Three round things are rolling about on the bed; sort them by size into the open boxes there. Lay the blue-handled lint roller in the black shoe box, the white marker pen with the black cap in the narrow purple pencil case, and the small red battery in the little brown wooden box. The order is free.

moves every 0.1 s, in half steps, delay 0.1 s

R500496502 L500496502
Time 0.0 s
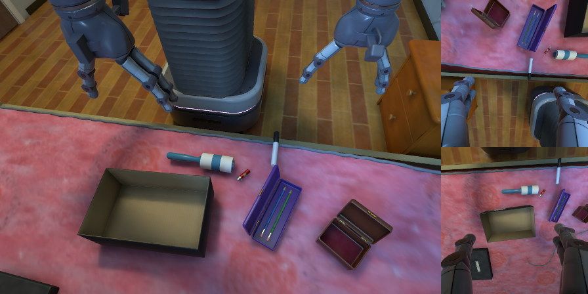C557 R458573326500600500598500479126t500425646i512574647m488574647e383523386 L559591346500600500402500521126t500575645i512426647m488426647e614546425

R500506502e513542499 L500504502e493516494
R500520502e525604500 L499518504e484550496
R498528501e533630500 L499524504e478572497
R498512501e536604503 L500510500e477566494
R499490504e532556504 L500492500e481538493
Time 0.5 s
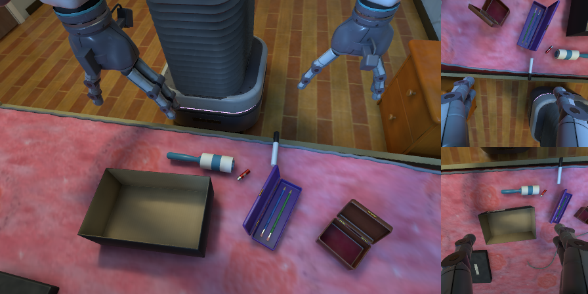C557 R458578325500600501598500479126t500425646i512574647m488574647e388547386 L559595346500600501402500521126t500575645i512426647m488426647e610560425

Re519518505 Le491512494
R499496504
hold
hold
R502508509500504500500t500505500i500495500m500495500e494496500
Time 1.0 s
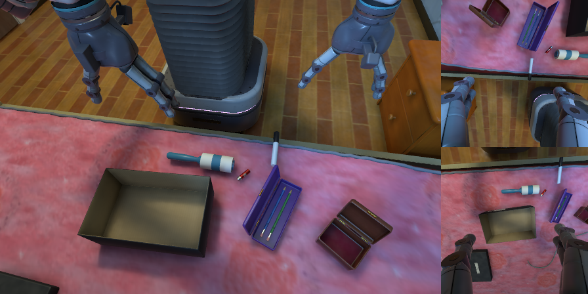C557 R458577326500600500598500479126t500425646i512574647m488574647e390549387 L559594346500600500402500521126t500575645i512426647m488426647e608561425

R504520517500510500500t500510500i500490500m500490500e481490501
R505542528500520500500t500512500i500489500m500489500e470488505
R509562539498532500500t500510499i500489499m500489499e465492508
R509576546500546500500t500508500i500489500m500489500e475518516
R511584546500556498500t500506500i500489500m500489500e490546524
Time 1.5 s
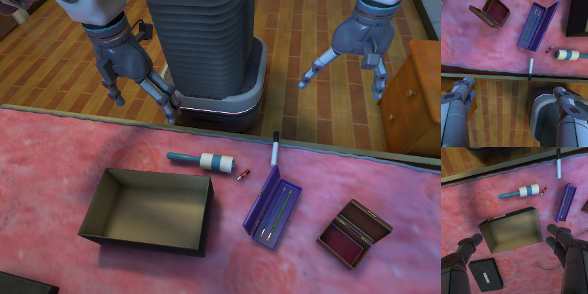C557 R460591334499600500589501455101t500440646i512558647m488558647e383549389 L559594346500600500402500521126t500575645i512426647m488426647e609561425

R510584544500562498500t500505500i500488500m500488500e499558529
R508584541500566500500t500506500i500489500m500489500e504558532
R509582537500566500500t500507500i500489500m500489500
R508582535500566500500t500508500i500488500m500488500
R507584531498566500500t500509500i500488500m500488500
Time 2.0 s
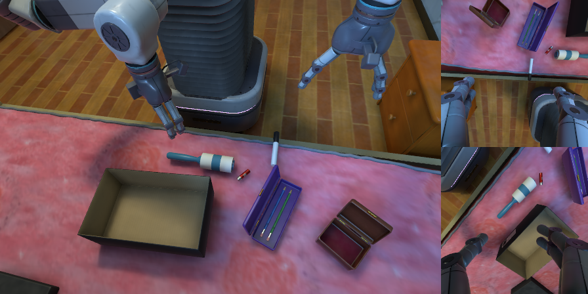C557 R463615344500600501547501412076t500449646i512541647m488541647e383564398 L559594346500600500402500521126t500575645i512426647m488426647e608561425

R506586526498564500500t500509500i500489500m500489500
R506590524500562500500t500509500i500495500m500495500
R505596522500560500500t500509500i500496500m500496500e520544536
R503604519498556500500t500511500e527548542
R502604515498544500500t500506499i500493499m500493499e531546541
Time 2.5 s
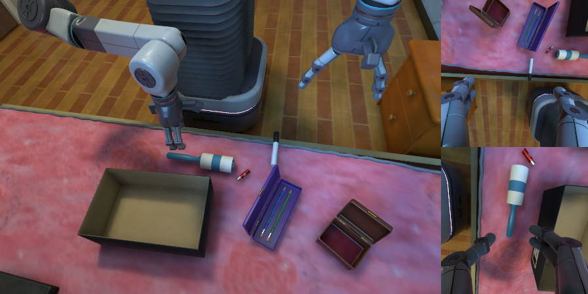C557 R464642350500600500491500400052t500463646i512532647m488532647e388578409 L559594346500600500402500521126t500575645i512426647m488426647e608561425

R501594511498526500500t500501500i500499500m500499500e528532528
R499574504t500502500i500499500m500499500
R500546502i500503500m500503500
R500526502t500503500i500502500m500502500
R498512501500500500500
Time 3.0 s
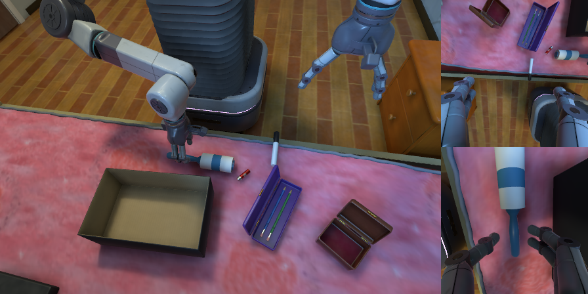C557 R464660351500600500479500402046t500467646i512530647m488530647e393583414 L559594346500600500402500521126t500575645i512426647m488426647e608561425

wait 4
R500494502
hold
hold
hold
R500504502
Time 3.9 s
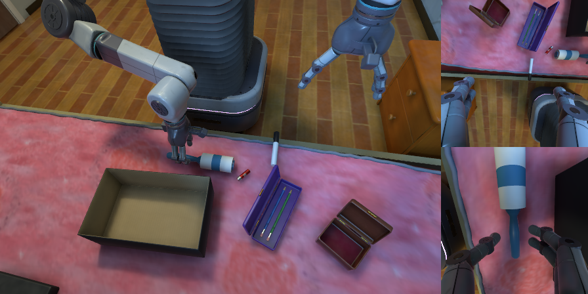C557 R464660351500600500479500402046t500468646i512531647m488531647e393583414 L559594346500600500402500521126t500575645i512426647m488426647e608561425

R500514502
R500522502
R500528502
R501528502
R500524502
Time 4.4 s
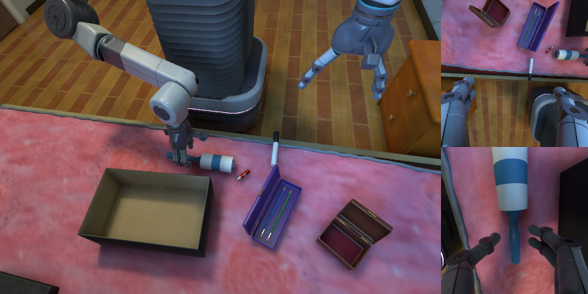C557 R464667352500600500479500402046t500468646i512531647m488531647e396585415 L559594346500600500402500521126t500575645i512426647m488426647e608561425

R500516502
R500510502
R500506502
hold
hold
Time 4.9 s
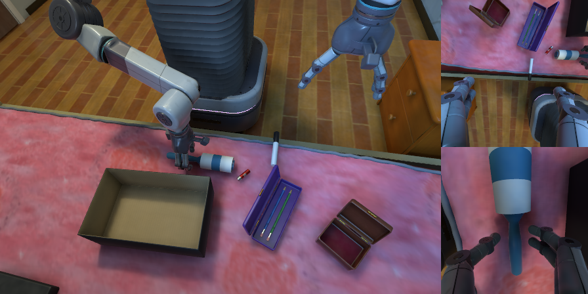C557 R465671352500600500479500402046t500468646i512531647m488531647e397585415 L559594346500600500402500521126t500575645i512426647m488426647e608561425

hold
Rt500506500i500494500m500494500
Rt500511500i500489500m500489500
Rt500512500i500488500m500488500
Rt500513500i500488500m500488500
Rt500512500i500488500m500488500
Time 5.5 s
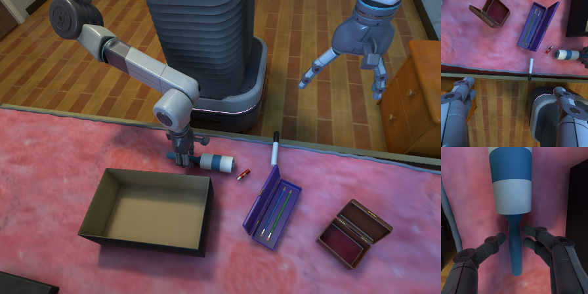C557 R465671352500600500479500402022t500480646i512519647m488519647e397585415 L559594346500600500402500521126t500575645i512426647m488426647e608561425

Rt500507497i500495498m500494498
Rt500516492i500489495m500487494
Rt500526485i500482491m500479490
R498492500m500479490
R498482500t500526486i500481491m500478490
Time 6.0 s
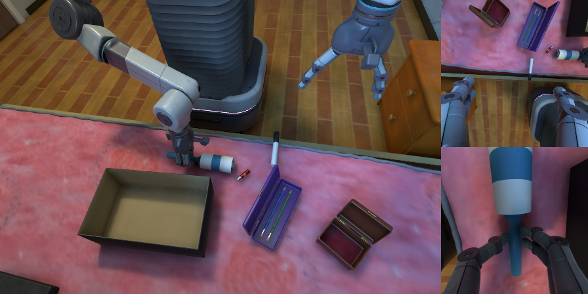C557 R464671352500600500479500402016t500484645i512515646m488517646e397585415 L559594346500600500402500521126t500575645i512426647m488426647e608561425

R498464500498500500500e485492492
R498444500496500499500e478490490
R495422495494498500500e473488491
R489400487491498502500e470482488
R480394474489498503500e469476484
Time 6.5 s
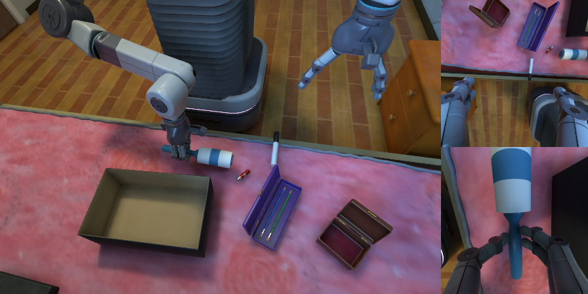C557 R463653350499600495480495402016t500484645i512515646m488517646e390582413 L559594346500600500402500521126t500575645i512426647m488426647e608561425

R471400460487496503500e470474480
R461416443485494502500e473472477
R448436427485496502500e475470477
R442458418485496502500e481470479
R438478410485496502500e484474480
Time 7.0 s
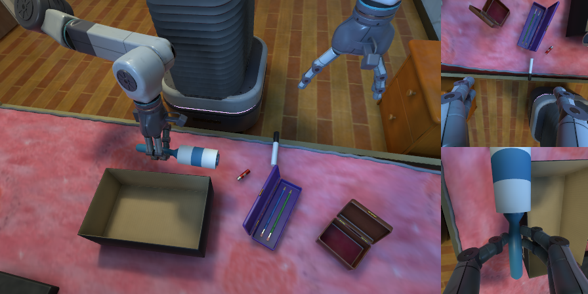C557 R451634332497598481485481403015t500484645i512515646m488517646e382574408 L559594346500600500402500521126t500575645i512426647m488426647e608561425

R438492410485496500500e490476481
R438498410485496500500e497478481
R442498418487498501500e503480480
R454504435492498500500
R466506454494498500500
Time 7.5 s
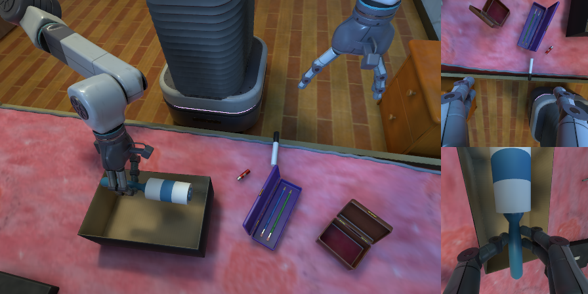C557 R436635309496596471488471405015t500484645i512515646m488517646e381569403 L559594346500600500402500521126t500575645i512426647m488426647e608561425

R480506472
R491504487
R497500497
R498498501498500500500
hold
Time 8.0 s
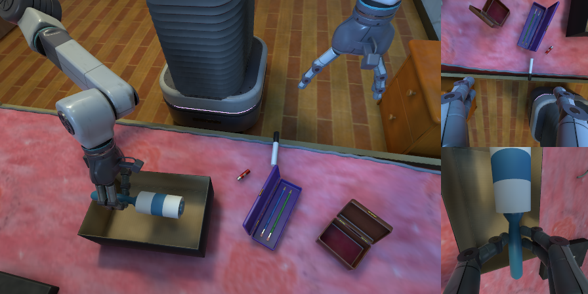C557 R433636304496595469488469406015t500484645i512515646m488517646e382568402 L559594346500600500402500521126t500575645i512426647m488426647e608561425

hold
hold
R503508503
R505524503
R505548503500498498500
R503568503
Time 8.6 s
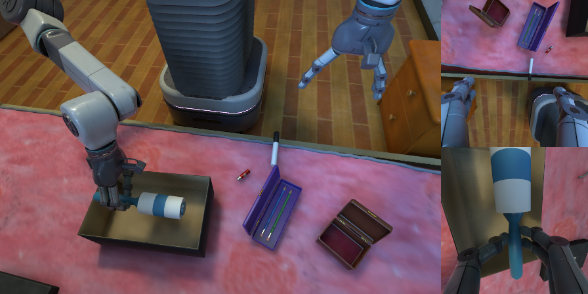C557 R434641304496595469489469406015t500484645i512515646m488517646e385570402 L559594346500600500402500521126t500575645i512426647m488426647e608561425

R503580503e539516500
R501584502e544514497
R502574500
R501560502
R500542502
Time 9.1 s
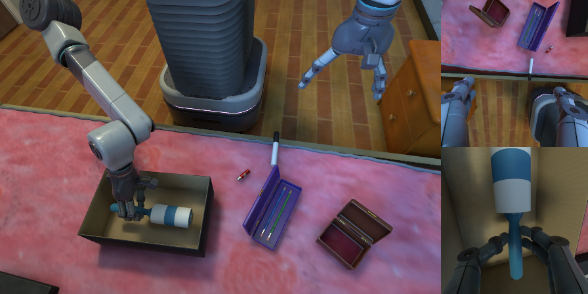C557 R435663304497595470489470405015t500484645i512515646m488517646e395574403 L559594346500600500402500521126t500575645i512426647m488426647e609561425

R498526501498500500500
R498514501
R499508504
hold
hold
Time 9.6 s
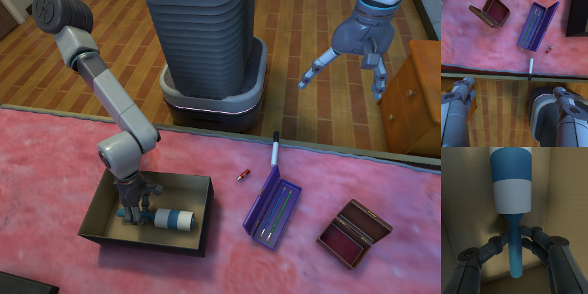C557 R434670304497595469489469406015t500484645i512515646m488517646e399575403 L559594346500600500402500521126t500575645i512426647m488426647e608561425

R500496502
hold
Rt500519491i500486494m500483493 L498496501t500497500i500503500m500503500
R500496502t500507497i500495498m500494498 L490502500t500492500i500508500m500508500e505488487
Rt500499500i500501500m500501500 L478512499500504500500t500488500i500512500m500512500e511476480
Rt500499500i500501500m500501500 L460526496500508500500t500489500i500511500m500511500e519456466
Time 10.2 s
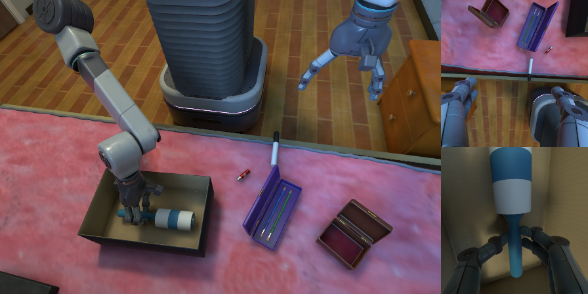C557 R435670304497595469489469406018t500482645i512516646m488518646e399575403 L557596345500600500402500522117t500567646i512434647m488434647e610559423

Rt500499500i500502500m500502500 L442540492498512500500t500491500i500511500m500511500e517450449
Rt500498500i500502500m500502500 L431554489498518500500t500494500i500511500m500511500
Rt500495500i500506500m500505500 L422564489500522502500t500495500i500511500m500511500
Rt500494500i500506500m500505500 L420566488500526502500t500495500i500511500m500511500
R500494502t500495500i500506500 L420570488498530501500t500493500i500511500m500511500
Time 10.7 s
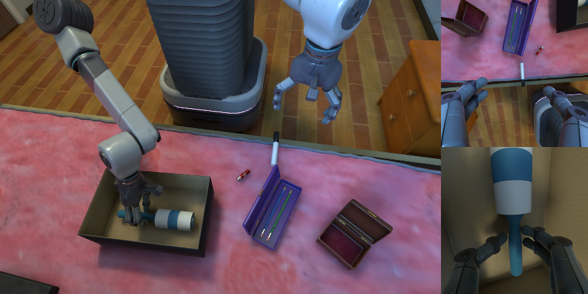C557 R435670304497595469489469406028t500477645i512521646m488523647e399575403 L538612342500600501408500539089t500556646i512450647m488450647e605561411

R500484502 L422574489498532500500t500492500i500511500m500511500
R499470504t500498500 L431574489498530500500t500491500i500511500m500511500
R499446506 L433578489500530502500t500491500i500512500m500512500
R498426508502500500500e462484497 L438582491500530502500t500491500i500512500m500512500
R499408512508500500500e461474490 L444586492498528501500t500492500i500512500m500512500
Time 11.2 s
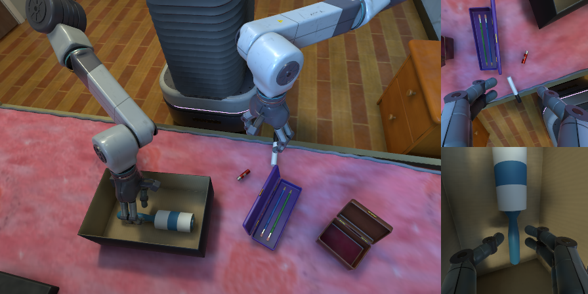C557 R434659305497595469489469406034t500474645i512525646m488525647e391574403 L519634338500600501423500564060t500544646i512467647m488467647e590575404

R497398520519500499500e467470483 L450592494498526501500t500491500i500506500m500506500e442542492
R495398528530500497500e479466478 L460594496498522500500t500489500i500505500m500505500e445538497
R496404532536500497500t500497500i500504500m500504500e490464473 L468596496498518500500t500488500
R496420534532500496500t500491500i500509500m500509500e495470478 L480580497498510501500t500497499i500504499m500504499
R496438532523500498500t500486500i500514500m500514500 L489564501t500489496i500510497m500510497
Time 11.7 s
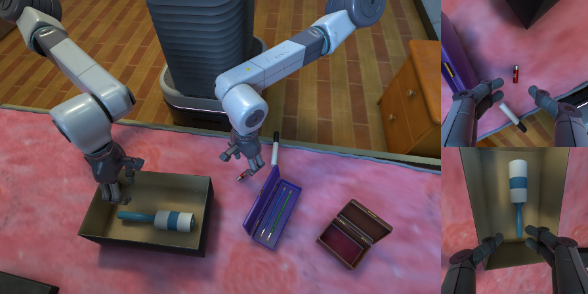C557 R433635313499600493488493401040t500471645i512528646m488528647e383566399 L509660337500600500437500578038t500530646i512475647m488475647e577584402

R496456524515500498500t500485500i500515500m500515500 L496544501t500496500i500501500m500501500
R498474516 L500526502t500492498i500504499m500504499
R498488510504500499500 Lt500500501i500495501m500495501
L500500502t500501501
L500496500
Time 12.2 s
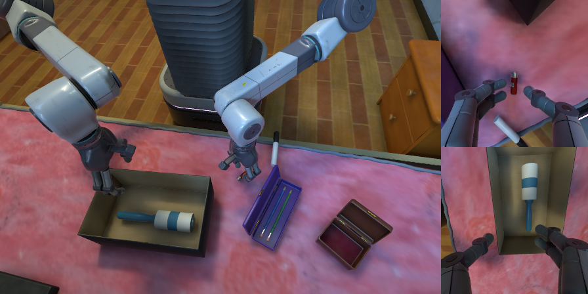C557 R433628317500600500488500401069t500456645i512543646m488543647e382564399 L508668337500600500437500577030t500525645i512477646m488477646e574585403

hold
hold
R500496502
L500494502
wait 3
L500498500
L500502500
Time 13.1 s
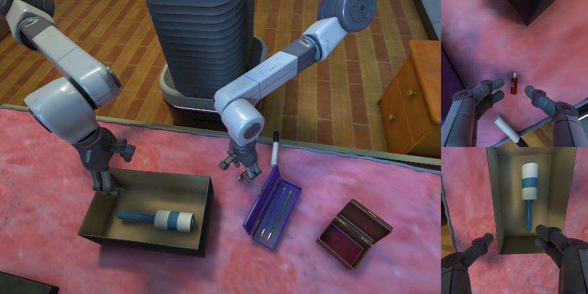C557 R433628317500600500489500401070t500456645i512543646m488543647e382564399 L508667337500600500437500577033t500526646i512476646m488476646e575585403

L500506502
L500508502
L500508502
L500506502
L501506502
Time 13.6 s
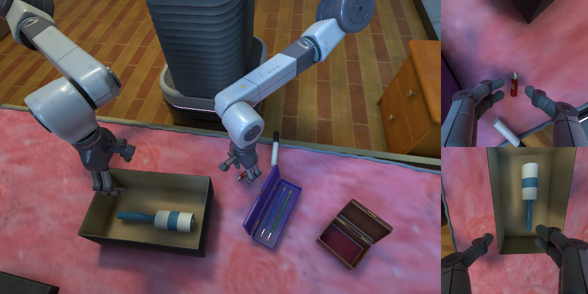C557 R433628317500600500489500401070t500456645i512543646m488543647e382564399 L508670337500600500437500577033t500526646i512476646m488476646e574586403

L501508502
L500508502
L498508500
L500506500
L500506500
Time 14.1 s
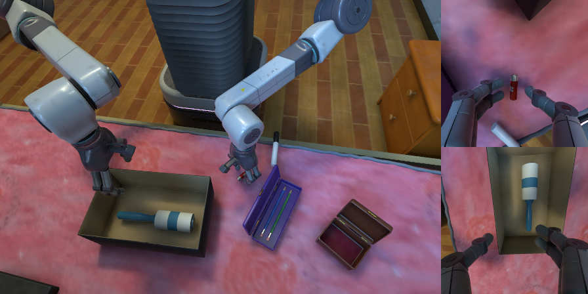C557 R433628317500600500489500401070t500456645i512543646m488543647e382564399 L508673337500600500437500577033t500526646i512476646m488476646e572587403

L500508502
L500508500
L500508500
L500506500
L500496502
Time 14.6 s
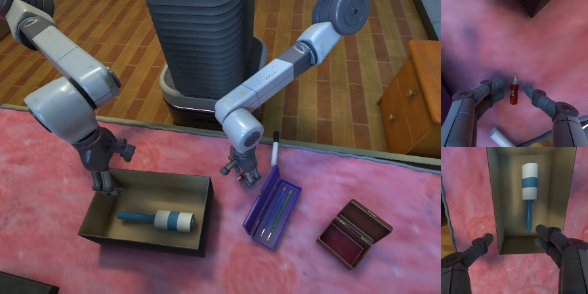C557 R433628317500600500489500401070t500456645i512543646m488543647e382564399 L508675337500600500437500578033t500526645i512476646m488476646e571587403

hold
hold
hold
hold
hold
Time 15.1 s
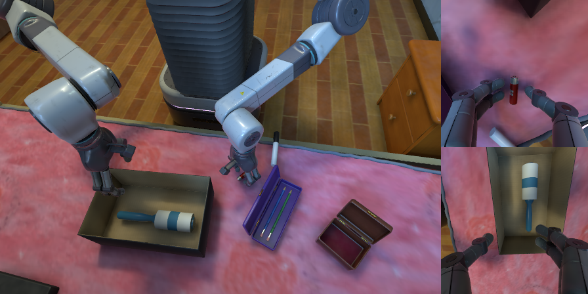C557 R433628317500600500489500401070t500456645i512543646m488543647e382564399 L508675337500600500437500577033t500526646i512476646m488476646e572587404

Lt500495500i500504500m500504500
hold
Lt500495500i500504500m500504500
Lt500495500i500504500m500504500
Lt500495500i500504500m500504500
Lt500495500i500504500m500504500
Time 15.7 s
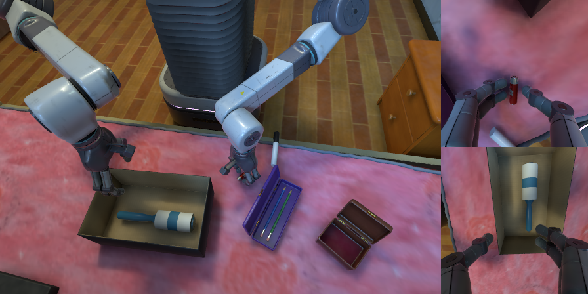C557 R433628317500600500489500401070t500456645i512543646m488543647e382564399 L508675337500600500437500577021t500519646i512481646m488481646e572587404

Lt500495500i500504500m500504500
Lt500495500i500504500m500504500
Lt500495500i500504500m500504500
Li500504500m500504500
Lt500498499i500501500m500501500
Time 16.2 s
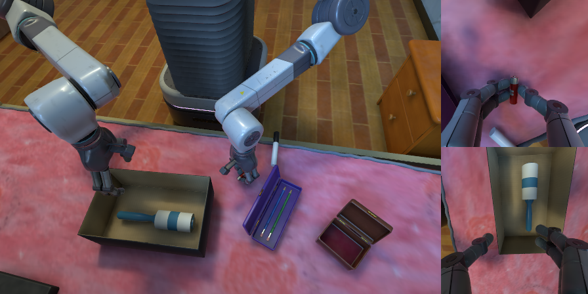C557 R433628317500600500489500401070t500456645i512543646m488543647e382564399 L508675337500600500437500577012t500514646i512485647m488485647e572587404

Lt500494498i500503499m500503499
Lt500490495i500506497m500506497
Lt500489495i500508497m500508497
L500492500
L500482500t500489496i500508497m500508497
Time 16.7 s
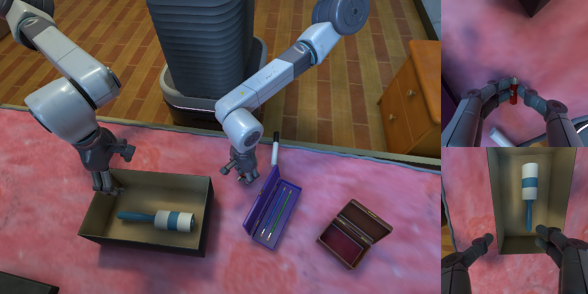C557 R433628317500600500489500401070t500456645i512543646m488543647e382564399 L508675337500600500437500577009t500512645i512486646m488486646e572587404

L502466500
L504446499
L513424491499500498500
L524408479497498495500
L540412463495498495500e528472478
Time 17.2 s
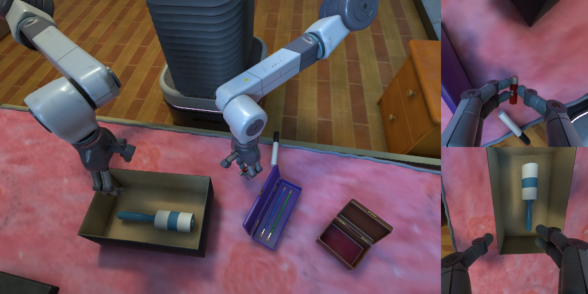C557 R433628317500600500489500401070t500456645i512543646m488543647e382564399 L511659334502600498436502577009t500512646i512486646m488486646e577584403

L558426449493498494500e529468474
L571448439493496494500e524472477
L577470433493496494500e516476479
L582488430493496494500e509480480
L582498428492496492500e503484478
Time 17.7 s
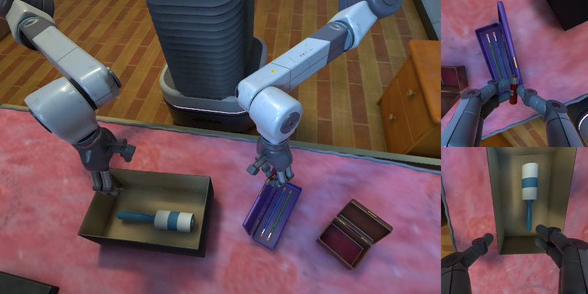C557 R433628317500600500489500401070t500456645i512543646m488543647e382564399 L531647317507599492434511575009t500512646i512486646m488486646e585575398

L584508428492496492500e497488479
L584514428491496494500e491490477
L581518432491496494500e485492476
L579520431492498492500
L580522429494498492500
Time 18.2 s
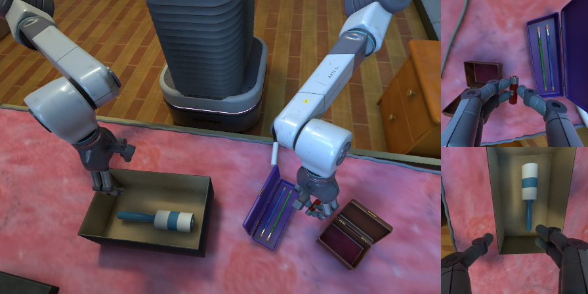C557 R433628317500600500489500401070t500456645i512543646m488543647e382564399 L554652297514598486433520571009t500512646i512486646m488486646e583572392

L579524431493498494500
L570526441493498496500
L557526452495498497500
L537524468
L518518484
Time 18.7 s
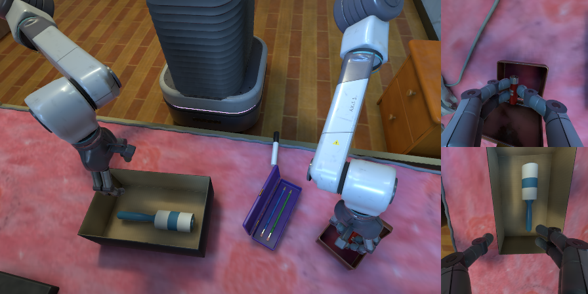C557 R433628317500600500489500401070t500456645i512543646m488543647e382564399 L572660282518597483432525569009t500512646i512486646m488486646e574571383

L507510496
L500500500
L498496501498500500500
hold
hold
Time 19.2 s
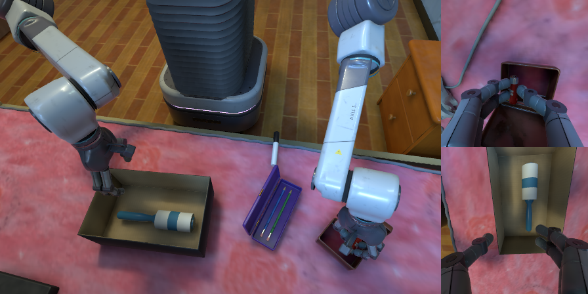C557 R433628317500600500489500401070t500456645i512543646m488543647e382564399 L573662280518597482432525569009t500512646i512486646m488486646e572572382

hold
hold
L499494504
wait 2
L499504504
L497514505498502500500
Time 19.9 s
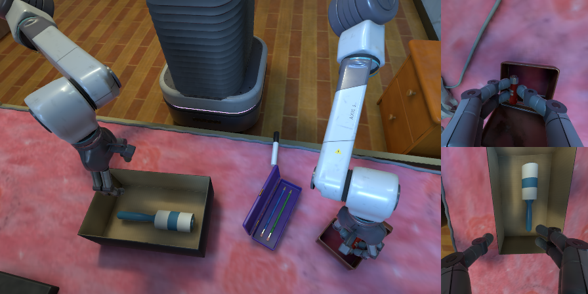C557 R433628317500600500489500401070t500456645i512543646m488543647e382564399 L573663281518597482432525569009t500512646i512486646m488486646e572572382

L496522507
L498528508500504500500
L499528506
L497524503
L499516504
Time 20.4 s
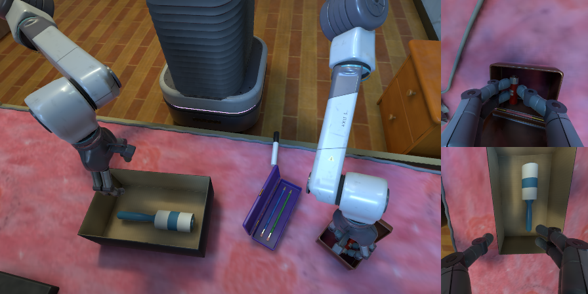C557 R433628317500600500489500401070t500456645i512543646m488543647e382564399 L572671281517597481434526571009t500512646i512486646m488486646e567574380

L499508504
L501502502
L499498504
L499496504
hold
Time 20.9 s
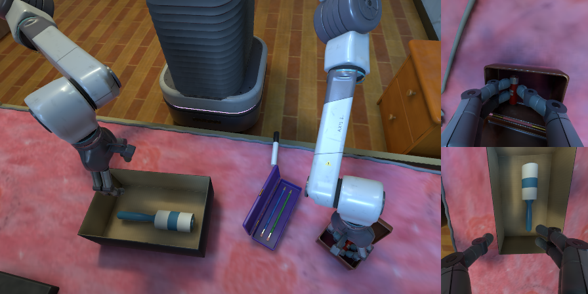C557 R433628317500600500489500401070t500456645i512543646m488543647e382564399 L572673281517597481434526571009t500512645i512486646m488486646e565574380

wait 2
Lt500495498i500504499m500504499
Lt500501500i500501500m500501500
Li500499500m500499500
Lt500502500i500498500m500498500
Lt500502500
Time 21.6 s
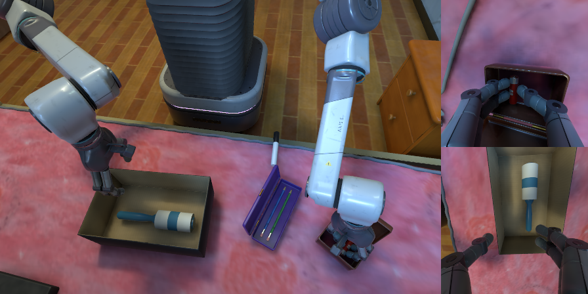C557 R433628317500600500489500401070t500456645i512543646m488543647e382564399 L572673281517597481434526571012t500513645i512484647m488484647e565574380

Lt500504500i500498499m500498499
Li500498499m500498499
Lt500505501i500499500m500499500
Lm500501500
Lt500504501
L499488504t500504501i500501500m500501500
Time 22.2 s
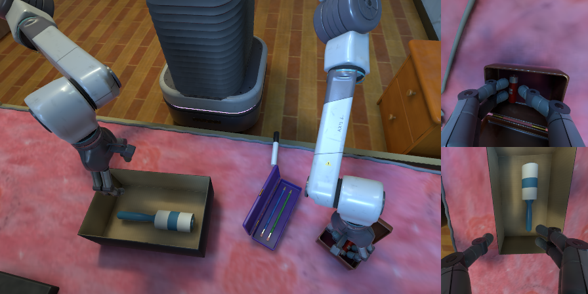C557 R433628317500600500489500401070t500456645i512543646m488543647e382564399 L572673281517597481434526571016t500515645i512482646m488483646e565574380

L499474506t500504501
L494456517500512500500t500503500
L487438534502528500500t500501500m500499500
L478432554504546501500t500505500i500494500m500494500e581494555
L470440571505560503500t500509500i500490500m500490500
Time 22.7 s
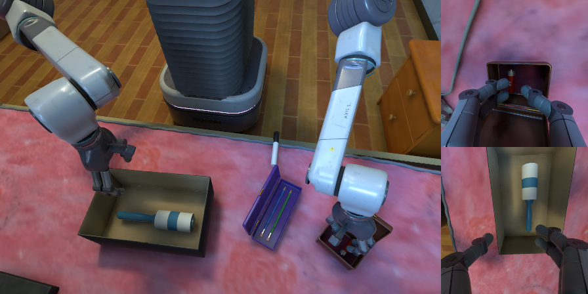C557 R433628317500600500489500401070t500456645i512543646m488543647e382564399 L570663286515597480445525580020t500520646i512483646m488483646e581573390

L465454582507570504500t500508500
L465466582510574502500
L466474580510576500500
L466478578510578500500
L466482576510576500500
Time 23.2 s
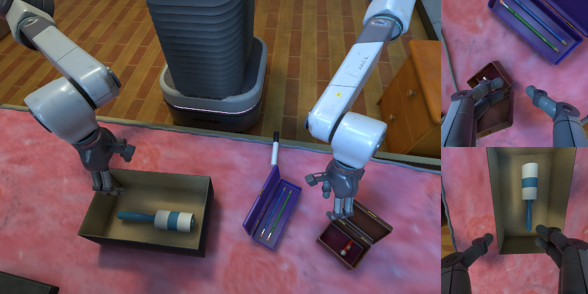C557 R433628317500600500488500401070t500456645i512543646m488543647e382564399 L560654308500598482507518598038t500528646i512473646m488474646e600563403

L467486574509578498500
L467488572509578496500e522468501
L467490574509578496500
L465490574507576496500
L465494576506574493500
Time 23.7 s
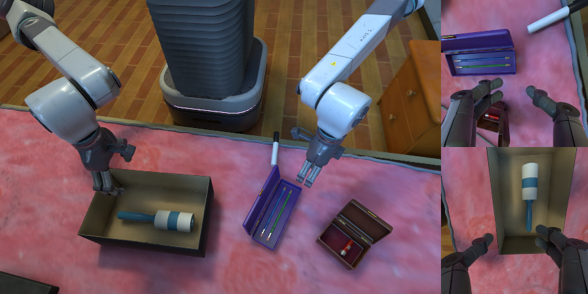C557 R433628317500600500489500401070t500456645i512543646m488543647e382564399 L551651328494600493572510568038t500528646i512473646m488474646e607554405

L464498578504574493500
L463504581504574493500
L462516585504572493500
L462534585502566492500
L466548572501554494500
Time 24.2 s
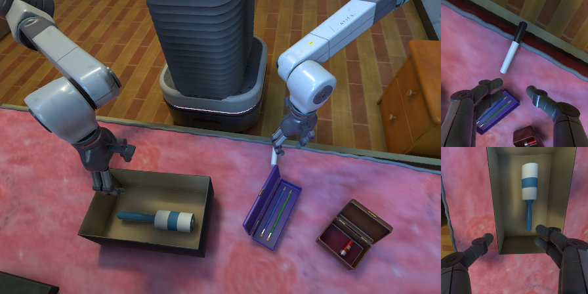C557 R433628317500600500488500401070t500456645i512543646m488543647e382564399 L541654351498600499600502505038t500528646i512473646m488473646e608554408

L475558551501538496500
L486554530499522498500
L495536513
L499520506
hold
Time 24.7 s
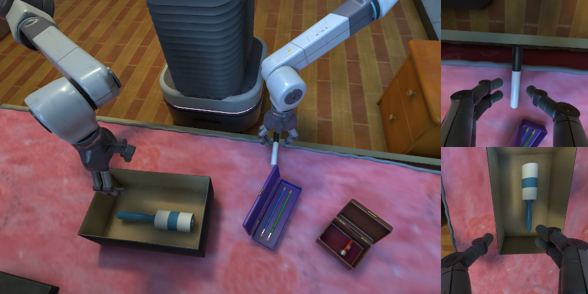C557 R433628317500600500489500401070t500456645i512543646m488543647e382564399 L536667360501600499598499479038t500528646i512473646m488473646e604561409

hold
L500496500
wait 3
L500498500
hold
hold
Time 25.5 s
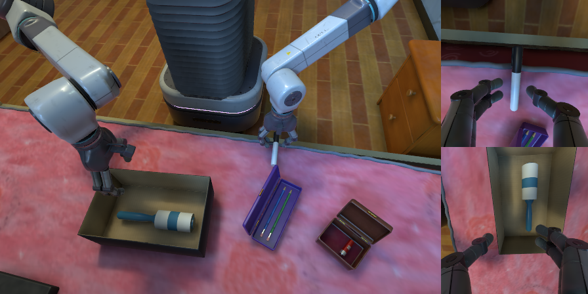C557 R433628317500600500489500401070t500456645i512543646m488543647e382564399 L536668360501600499598499480038t500528646i512473646m488473646e604561409

L498496500
hold
L500498500
L502506500
L504514501502502500500
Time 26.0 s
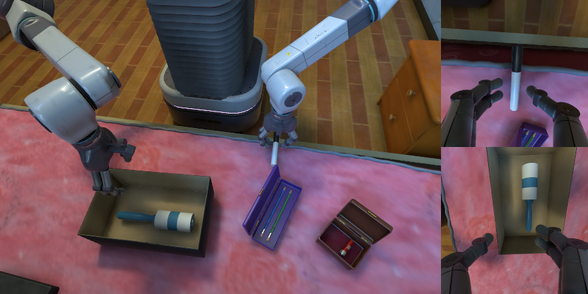C557 R433628317500600500489500401070t500456645i512543646m488543647e382564399 L536669360501600499598499480038t500528646i512473646m488473646e604562409

L504520501
L504520501
L502516500
L502512500500502500500
L500506502
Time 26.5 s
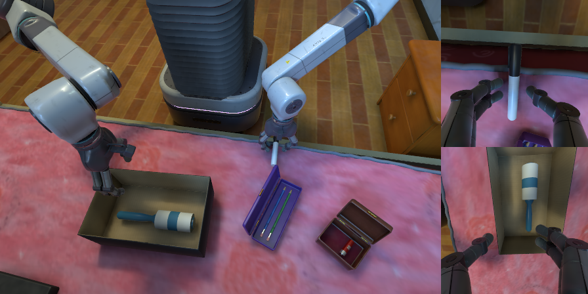C557 R433628317500600500489500401070t500456645i512543646m488543647e382564399 L537675360500600501598500478038t500528646i512473646m488473646e602564409

L500502500
hold
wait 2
Lt500494500i500505500m500505500
Lt500489500i500511500m500510500
Lt500488500i500511500m500511500
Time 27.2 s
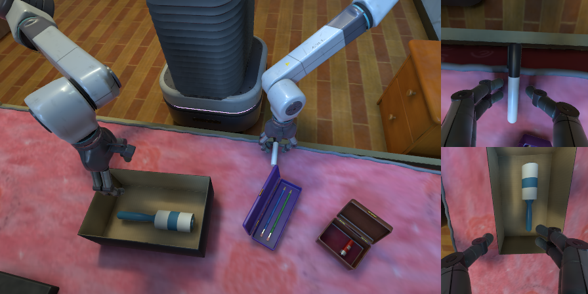C557 R433628317500600500489500401070t500456645i512543646m488543647e382564399 L537675360500600501598500478029t500523646i512477646m488477646e602565409

Lt500489500i500511500m500511500
Lt500496499i500502500m500502500
L500498502t500492496i500506498m500505498
Lt500486493i500509496m500509496
Lt500486494i500511496m500510496
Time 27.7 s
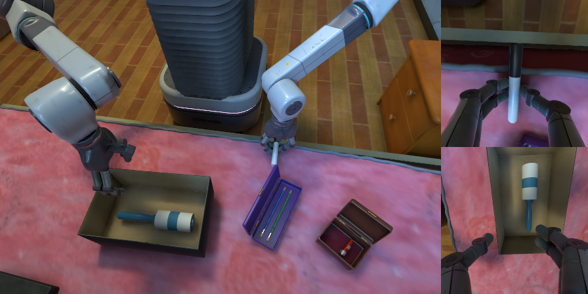C557 R433628317500600500489500401070t500456645i512543646m488543647e382564399 L537675360500600501598500478014t500515645i512484646m488484646e602565409

L500492502i500511496m500511496
L500482502
L500466500
L500446500500502502500
L499424496499506504500
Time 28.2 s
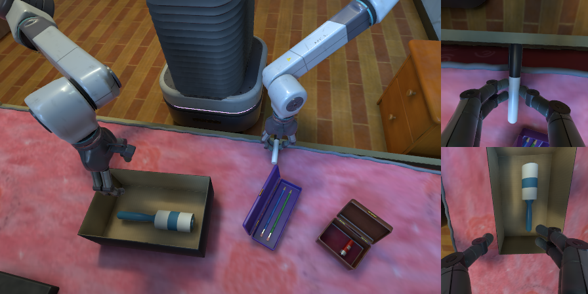C557 R433628317500600500489500401070t500456645i512543646m488543647e382564399 L537668360500600500597500478013t500515645i512484646m488484646e605561409

L499404487501508504500e524446485
L497394470503510505500
L495400453503512505500
L494422433503514505500
L491452411502514507500
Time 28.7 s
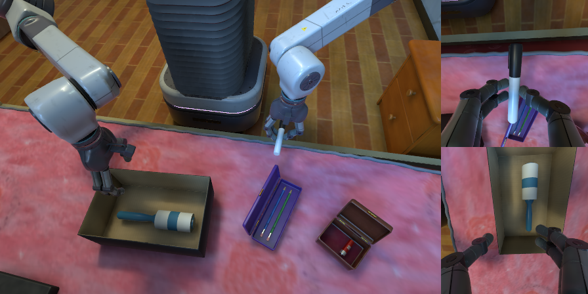C557 R433628317500600500489500401070t500456645i512543646m488543647e382564399 L536644349495600502594505468013t500515645i512484646m488484646e609549404

L490482399502514507500
L490506392502516507500
L489524396503514505500
L489534396503514505500
L490546407501512504500
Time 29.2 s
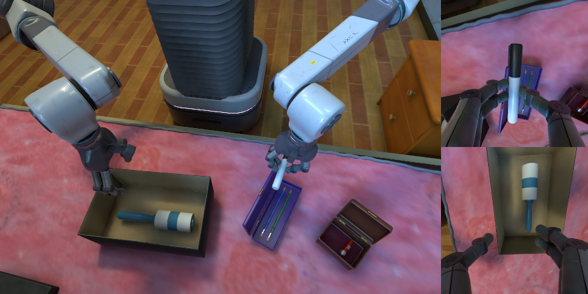C557 R433628317500600500489500401070t500456645i512543646m488543647e382564399 L534647321489599507589513455013t500515645i512484646m488484646e595560391

L491560413501512504500
L494564435501510504500
L497562456
L499548479498502500500
L500532492
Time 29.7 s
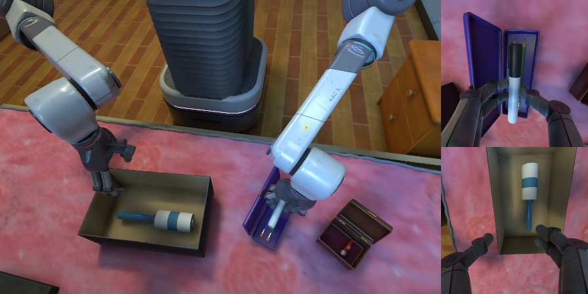C557 R433628317500600500489500401070t500456645i512543646m488543647e382564399 L532664304486599509585517449013t500515645i512484646m488484646e576568381

L500516498
L500504502
hold
hold
hold
hold
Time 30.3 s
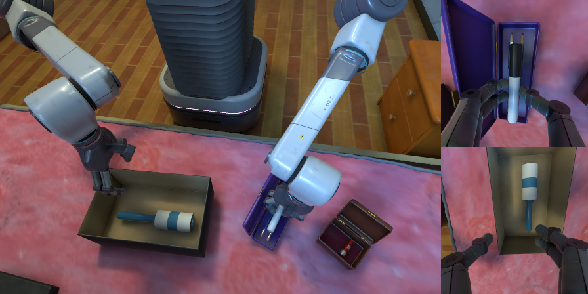C557 R433628317500600500489500401070t500456645i512543646m488543647e382564399 L532667304487599509584516449013t500515645i512484646m488484646e575569381

L499504504
L497512503498500500500
L497516503e482506491
L498516501e480506489
L498514501
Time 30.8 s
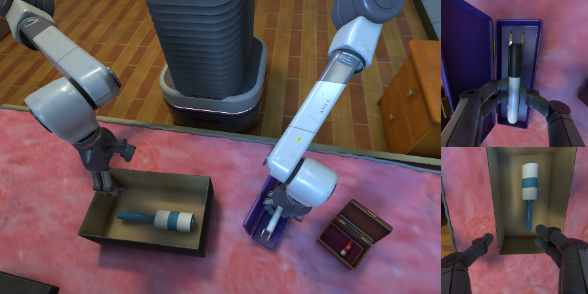C557 R433628317500600500489500401070t500456645i512543646m488543647e382564399 L532671304487599508585515449013t500515645i512484646m488484646e573570380

L497510503
L500504502
Li500512496m500511496
L500498502
hold
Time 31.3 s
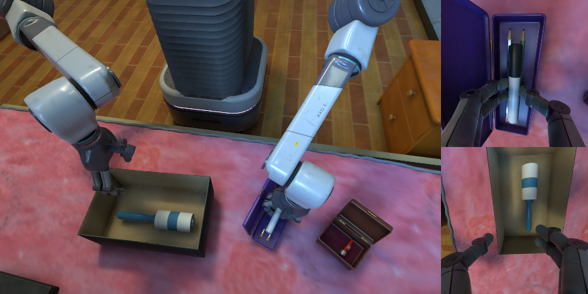C557 R433628317500600500489500401070t500456645i512543646m488543647e382564399 L532673304487599508585515449013t500515645i512485646m488485646e572571380

hold
hold
hold
Lt500494498i500506498m500506498
Lt500501500i500501500m500501500
Li500499500m500499500
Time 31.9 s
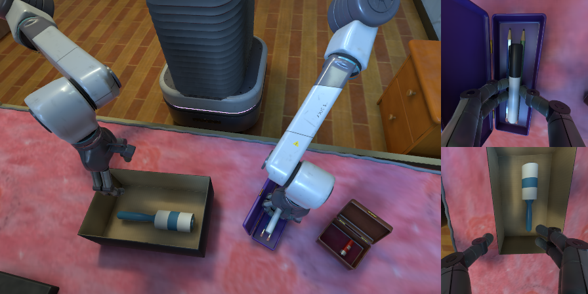C557 R433628317500600500489500401070t500456645i512543646m488543647e382564399 L532673304487599508585515449015t500516645i512484646m488484646e572571380

Lt500501500i500498500m500498500
Lt500501500i500498500m500498500
hold
hold
Lt500502500
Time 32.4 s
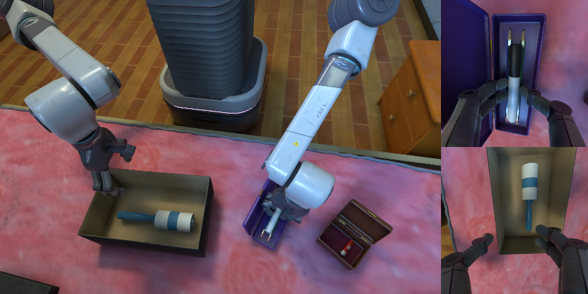C557 R433628317500600500489500401070t500456645i512543646m488543647e382564399 L532673304487599508585515449018t500517645i512482647m488482646e572571380

L500488502
L500476502
L501454504i500499500
L500426510t500501500
L499406520498502493500t500506500i500494500m500494500
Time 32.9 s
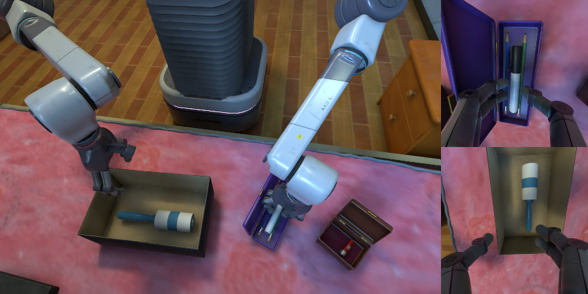C557 R433628317500600500489500401070t500456645i512543646m488543647e382564399 L532664305487599508585515449020t500519645i512481647m488482646e578568382

L499392535493502486500t500512500i500489500m500489500
L499398543492500484500t500516500i500484500m500484500
L501418544491500485500t500518500i500482500m500482500
L501444537494500490500t500515500i500485500m500484500
L500466527497500495500
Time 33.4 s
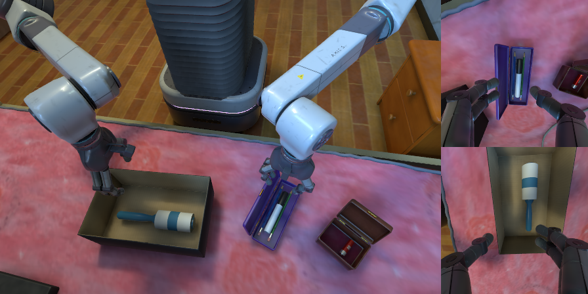C557 R433628317500600500488500401070t500456645i512543646m488543647e382564399 L532641315499600500585501448060t500539645i512462647m488462647e593560388

L499480514
L499490506500500498500m500498500
hold
hold
hold
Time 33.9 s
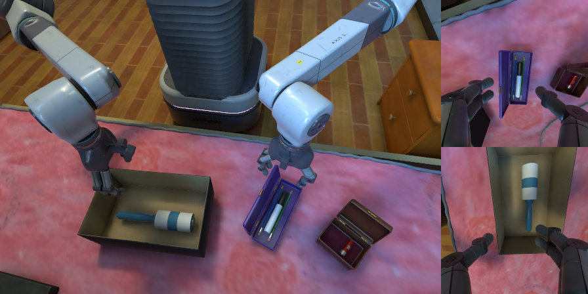C557 R433628317500600500489500401070t500456645i512543646m488543647e382564399 L532639317501600500585499448069t500544645i512458647m488457647e594559389

hold
hold
hold
hold
hold
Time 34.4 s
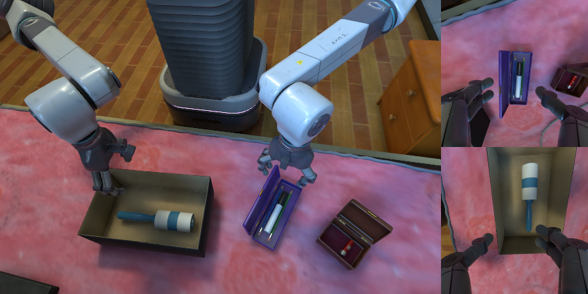C557 R433628317500600500489500401070t500456645i512543646m488543647e382564399 L532639317501600500585499448069t500544645i512458647m488457647e594559388

hold
hold
hold
hold
hold
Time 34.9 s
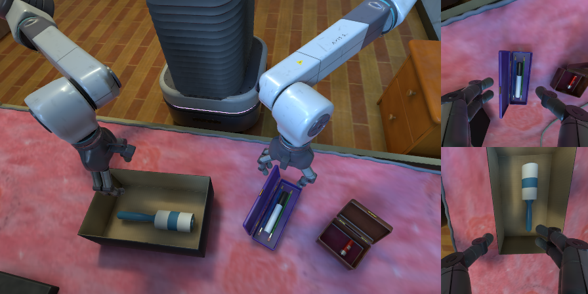C557 R433628317500600500489500401070t500456645i512543646m488543647e382564399 L532639317501600500585499448069t500544645i512458647m488457647e594559388

done
